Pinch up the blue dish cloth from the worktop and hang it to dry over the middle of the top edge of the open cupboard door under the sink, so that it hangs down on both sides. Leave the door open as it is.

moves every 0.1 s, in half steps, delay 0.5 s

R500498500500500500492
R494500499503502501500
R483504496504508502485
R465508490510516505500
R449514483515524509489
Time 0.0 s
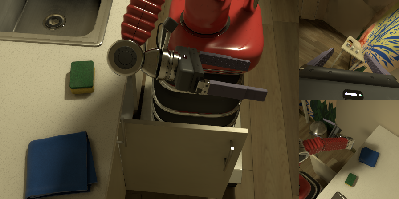C555 R556664372598518494502458409128

R438518478519528511500
R435520478519530511492
R433520477519530511500
R432522480519530511493
R432522480521532510500
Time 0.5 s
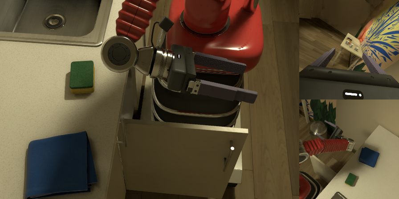C555 R551665370597521488496463407109

R432522480521532510492
R429520479520532513500
R429520479520530513493
R430520481520530513500
R430522481519532511492
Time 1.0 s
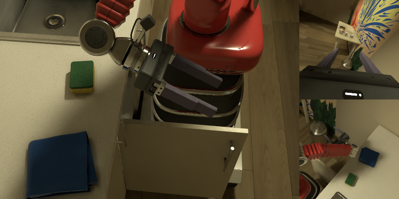C555 R534671364588534468474478406090

R429522482519532511500
R429522482521532510493
R429522482522530512500
R430522484520530513492
R428522485520532513500
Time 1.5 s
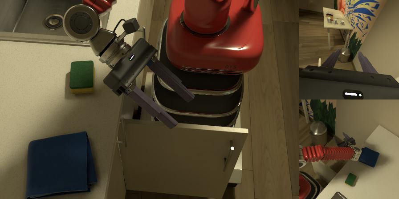C555 R516677359573550453450492414071

R428520485520532513493
R428520485520532513500
R428522485519532511492
R428520485519532511500
R427520487522530512493
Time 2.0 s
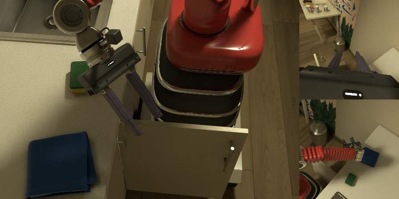C555 R497684354553566447429500430052

R427520487520530513500
R427522487520530513500
R430524488519530511500
R433528489515526509500
R436538489512518507500
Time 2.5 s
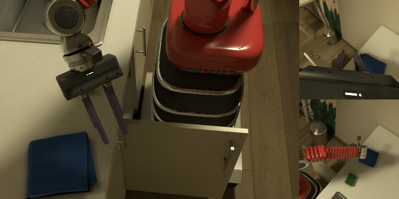C555 R478690350531580448412503453032

R440550489508510505500
R450548489
R464536492
R481518496
R494506499
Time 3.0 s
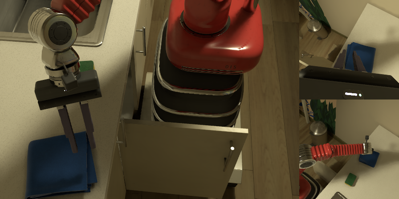C555 R460697347512590457403501476030

hold
hold
hold
hold
hold
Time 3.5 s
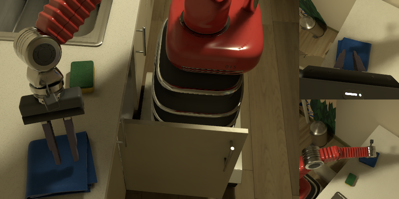C555 R450706345509591459402500479030

R501496502
hold
hold
hold
hold
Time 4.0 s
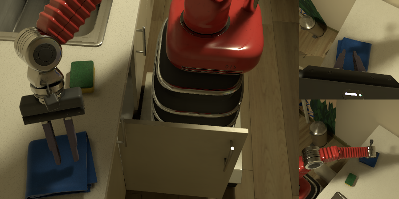C555 R451706345509591459402500479030

R501502502500502500500
R502506503500504500500
R503506505
R503506505498504501500
R503508505500504500500
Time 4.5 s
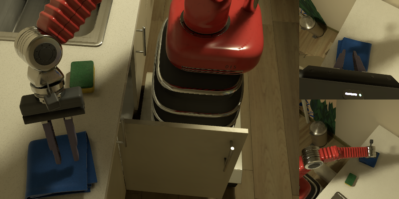C555 R451706345509591459402500479030

R502508503500504500500
R502508503
R502508503
R501508502
R500508500
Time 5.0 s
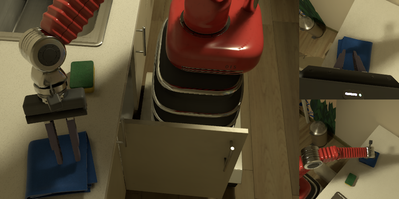C555 R451708346508591458402500482030

R500508500
R500508500
R500510500
R500510500
R500510500
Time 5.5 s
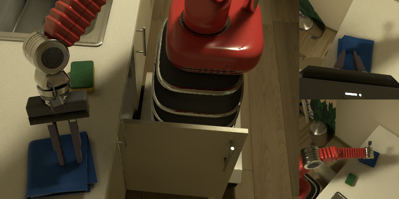C555 R452711346507591458401500483030

R501512502
R500498500
hold
hold
hold
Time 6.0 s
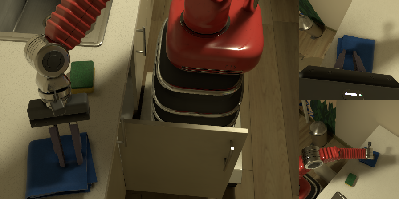C555 R452714346507591458401500483030

hold
hold
R501500502500500500491
R501502502
R501502502500500500490
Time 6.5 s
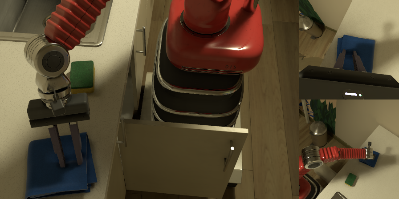C555 R452713346507591458401500483030

R500504500
R500502500500500500490
R501502502500500500490
R501502502
hold
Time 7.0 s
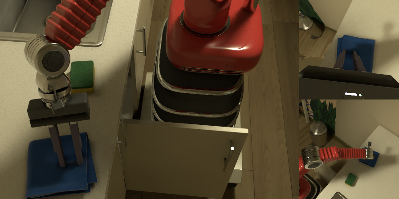C555 R452713346507591458401500483029

R498502501502500499495
R498502501502500499495
R501504502
R501502502
hold
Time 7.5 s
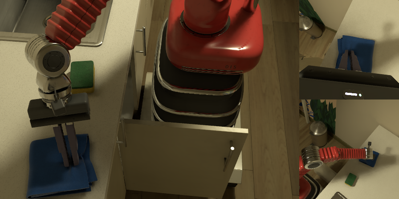C555 R452714346507590458401500483011

hold
hold
hold
hold
hold
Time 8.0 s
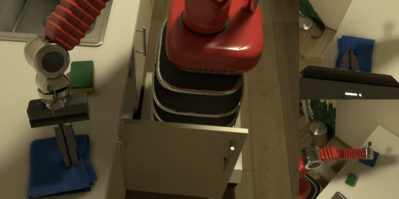C555 R452714346507591458401500483004

hold
hold
hold
hold
hold
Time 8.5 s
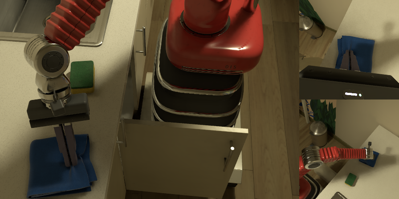C555 R452714346507591458401500483004

hold
hold
hold
hold
hold
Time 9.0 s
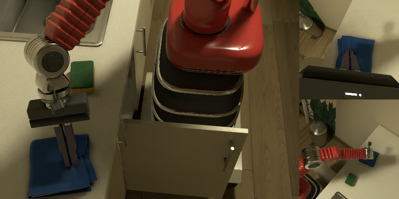C555 R452714346507591458401500483004

hold
hold
hold
hold
hold
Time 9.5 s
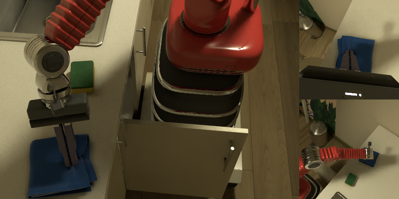C555 R452714346507591458401500483004

hold
hold
hold
hold
hold
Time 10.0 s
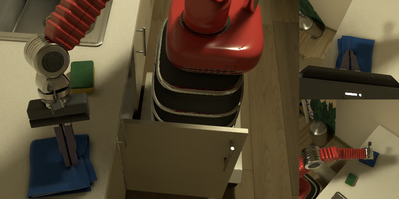C555 R452714346507591458401500483004

hold
hold
hold
hold
hold
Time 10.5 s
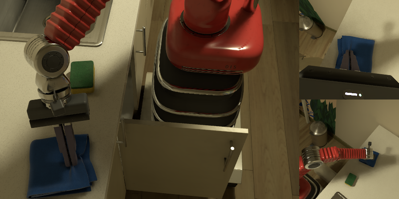C555 R452714346507591458401500483004

hold
hold
hold
hold
hold
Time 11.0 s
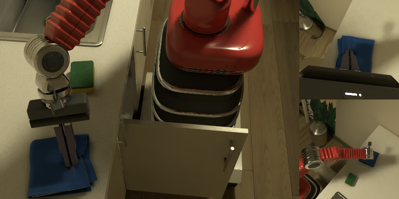C555 R452714346507591458401500483004

hold
hold
hold
hold
hold
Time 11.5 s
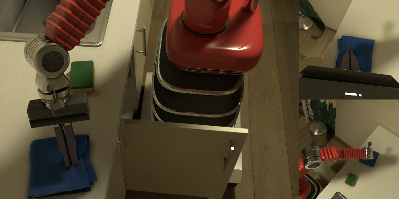C555 R452714346507591458401500483004

hold
hold
hold
hold
hold
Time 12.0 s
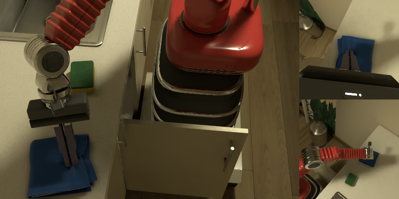C555 R452714346507591458401500483004

hold
hold
R501480502500502500500
R501456502
R500430500
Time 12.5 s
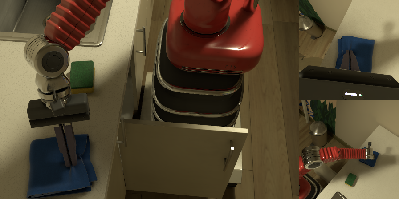C555 R452714346507591458401500483004

R500416500
R501424502
R501446502
R500470500
hold
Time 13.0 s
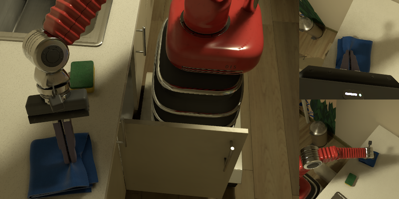C555 R452708346507591458401500484004

hold
hold
hold
hold
hold
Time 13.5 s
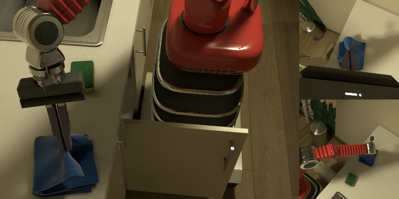C555 R452694346507591458401500484004

R503482501
R504464499
R512436500501498502500
R517414501501496502500
R524396501501494504500
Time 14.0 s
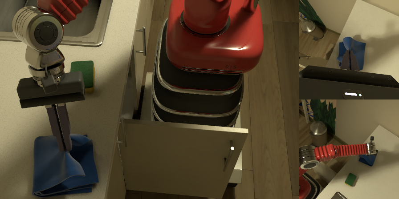C555 R452694346507591458401500484004

R529392500499488506500
R533388500498484508500
R534388502499482510500
R536388500499482510500
R536390500499482510500
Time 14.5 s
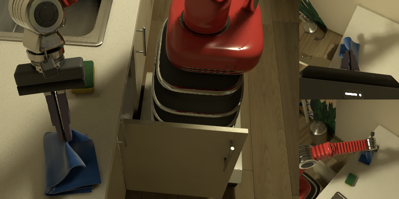C555 R454680346507591459402499482004

R539394501498480511500
R545400504498478511500
R559420507499474513500
R578446509500472514500
R589472516499468517500
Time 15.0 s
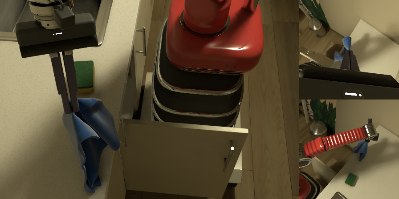C555 R463652346505591459406491468004

R596492523498466518500
R591514534499466520500
R584532541499466520500
R577548548501466521500
R574554552501466521500
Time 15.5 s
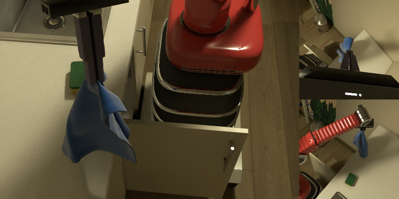C555 R478632347503591458417479449004

R569554551501468521500
R564548547500470519500
R547536536502476513500
R531524525501484509500
R515512512
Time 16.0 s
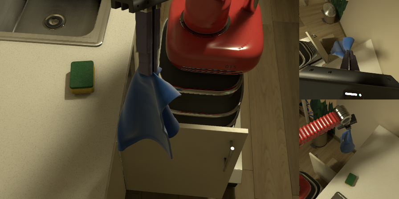C555 R501639357499591458442465427004

hold
hold
hold
hold
hold
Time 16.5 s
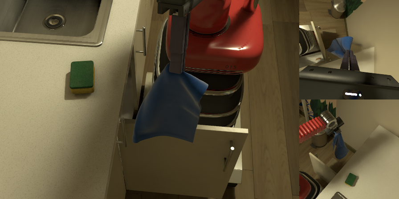C555 R513650367496590457463459417004

hold
hold
hold
hold
hold
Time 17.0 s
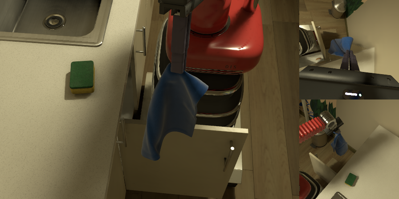C555 R513650367496590458463459416004

hold
hold
hold
hold
hold
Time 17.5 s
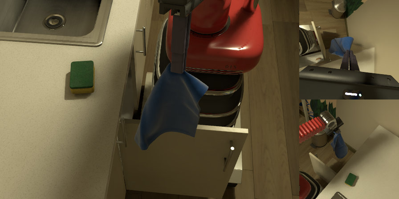C555 R513650367496590458463459416004

hold
hold
hold
hold
hold
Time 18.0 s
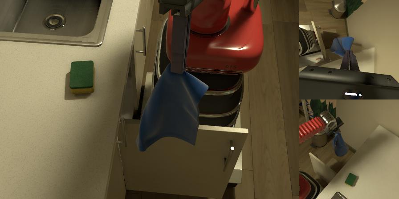C555 R513650367496590458463459417004

hold
hold
hold
hold
hold
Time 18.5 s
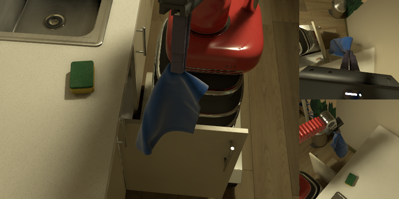C555 R513650367496590458463459417004

hold
hold
hold
hold
hold
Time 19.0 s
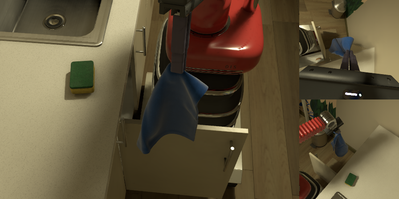C555 R513650367496590458463459417004

hold
hold
hold
hold
hold
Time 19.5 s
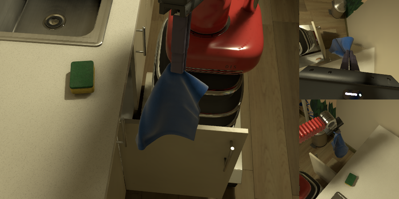C555 R513650367496590458463459417004

hold
hold
hold
hold
hold
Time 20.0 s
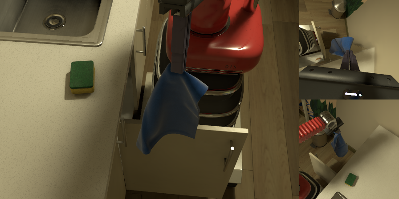C555 R513650367496590458463459417004

hold
hold
hold
hold
hold
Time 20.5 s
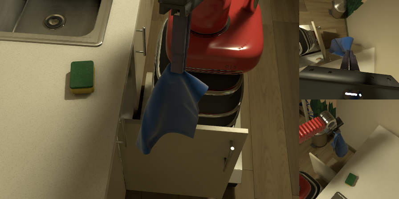C555 R513650367496590458463459417004

hold
hold
hold
hold
hold
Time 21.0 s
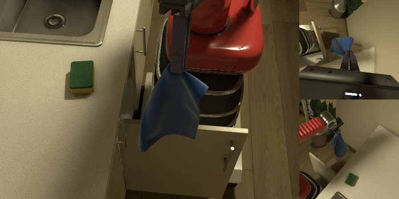C555 R513650367496590458463459417004

hold
hold
hold
hold
hold
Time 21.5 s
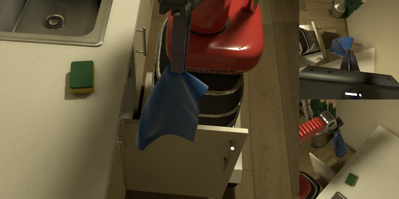C555 R513650367496590458463459417004

hold
hold
hold
hold
hold
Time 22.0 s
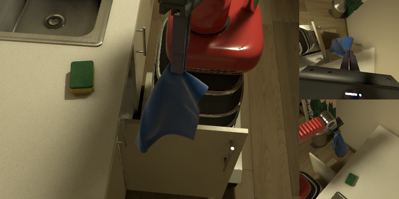C555 R513650367496590458463459417004

hold
hold
hold
hold
hold
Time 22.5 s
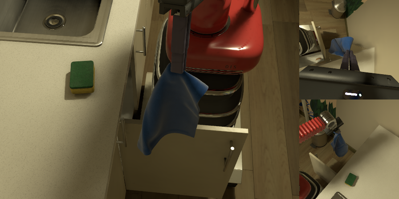C555 R513650367496590458463459417004

hold
hold
hold
hold
hold
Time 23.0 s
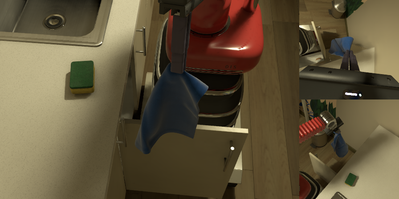C555 R513650367496590458463459417004

hold
hold
hold
hold
hold
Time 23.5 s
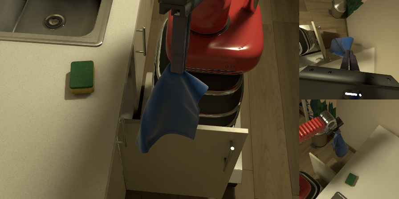C555 R513650367496590458463459417004

hold
hold
hold
hold
hold
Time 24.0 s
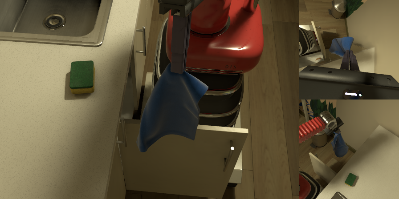C555 R513650367496590458463459417004

hold
hold
hold
hold
hold
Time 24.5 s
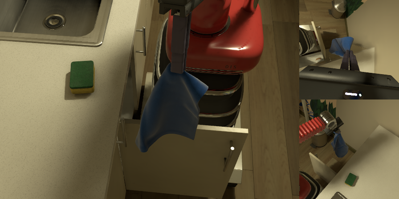C555 R513650367496590458463459417004

hold
R501512502501498502500
R504530502502496503500
R505560504501494504500
R507584507499492506500
R508600509500490507500
R508606509503490508500
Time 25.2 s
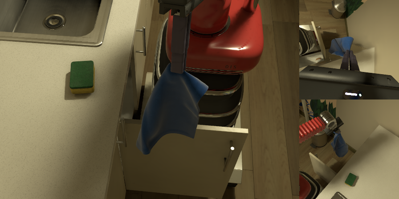C555 R513650367496590458463459417004

R508608509503490508500
R508608509500490507500
R508606509500490507500
R508608509503490508500
R508608509503490508500
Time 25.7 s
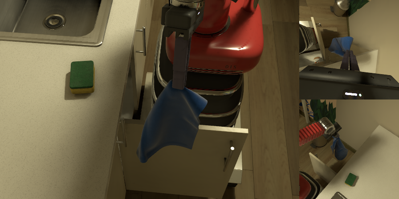C555 R515667368495590458470458414004

R509608511500488507500
R509606513500490507500
R509602518503490508500
R508590531507492503500
R506578546510496501500
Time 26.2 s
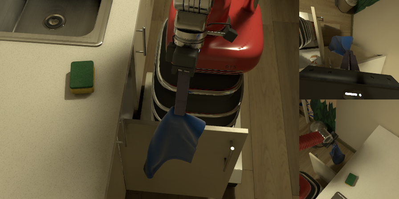C555 R517696370492591459481458411004

R506564561512498500500
R508552571513498498500
R507538577515498497500
R507528577517500496500
R508520578518500495500
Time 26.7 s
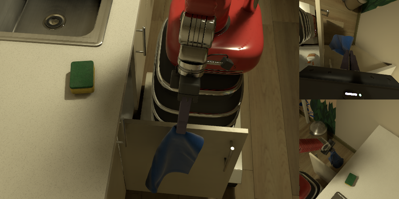C555 R519724375491591460491460409004

R508516578520500494500
R507514577524500494500
R507514577529500493500
R505518573529498493500
R505524571529498493500
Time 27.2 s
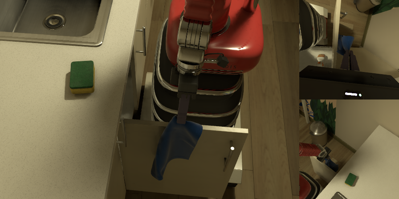C555 R521737393493596471492471405004

R506530568531500492500
R505536563529500493500
R505542556526500493500
R504546550523502492500
R505552540519502492500
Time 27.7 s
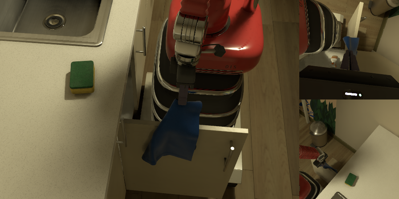C555 R523742412498600492491492401004

R504556531514500496500
R502558518511500498500
R500556507506500498500
R498552494
R497548485
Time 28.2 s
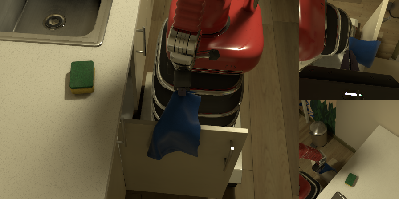C555 R524752428505599516491516402004

R499544479
R499540479
R499530484
R500518488
R499508496
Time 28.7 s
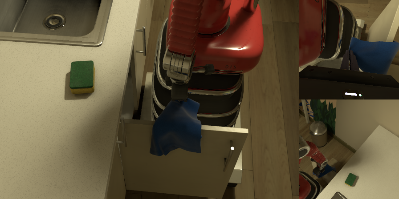C555 R524767432508597524492525403004

hold
hold
hold
hold
hold
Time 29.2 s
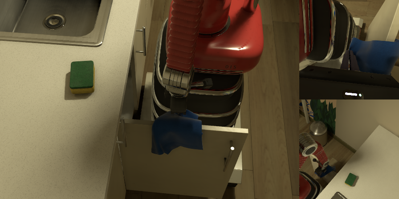C555 R524777427508597524492525403004

hold
hold
hold
hold
hold
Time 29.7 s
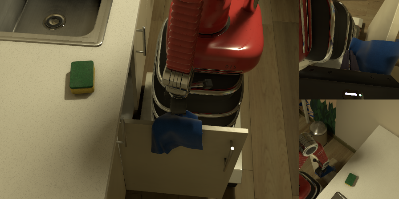C555 R524777427508597524492524403004

R500498500501500502535
hold
hold
hold
hold
hold
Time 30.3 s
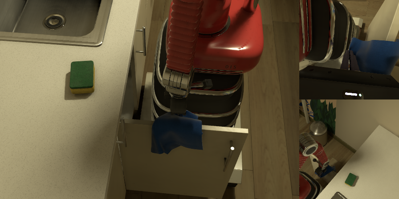C555 R524777427508597524492524403004

hold
hold
hold
hold
R501492502
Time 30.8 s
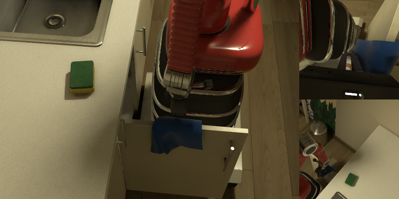C555 R524777427507597524492525403020

R501472502
R500450500500500500504
R500432500
R500420500497500499513
R499406496491500501500
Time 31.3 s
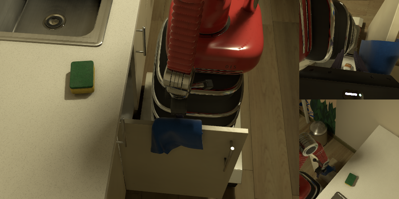C555 R524777427507597524492525403039

R500398488484500505523
R499396484481500508500
R498398482478500507517
R498396482476500506500
R500396481474500507510
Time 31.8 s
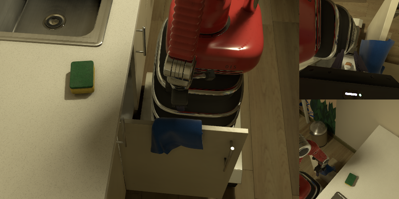C555 R524764427507597523492524403041

R500406481478500507500
R498424487483500506500
R499454491491500504500
hold
hold
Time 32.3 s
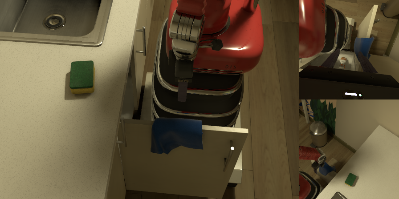C555 R524738423502600505491505401076

R500498500
hold
hold
hold
hold
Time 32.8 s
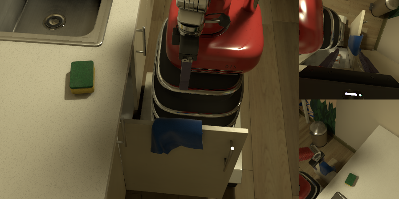C555 R523722420497600491491491401083

hold
hold
hold
hold
hold
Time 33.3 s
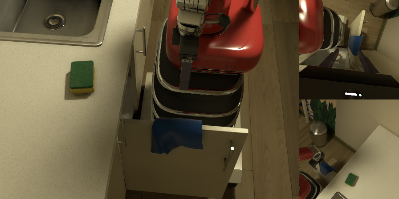C555 R523722420497600492491491401083

hold
hold
hold
hold
hold
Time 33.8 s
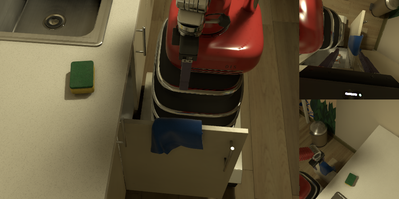C555 R523722420497600492491491401083

done
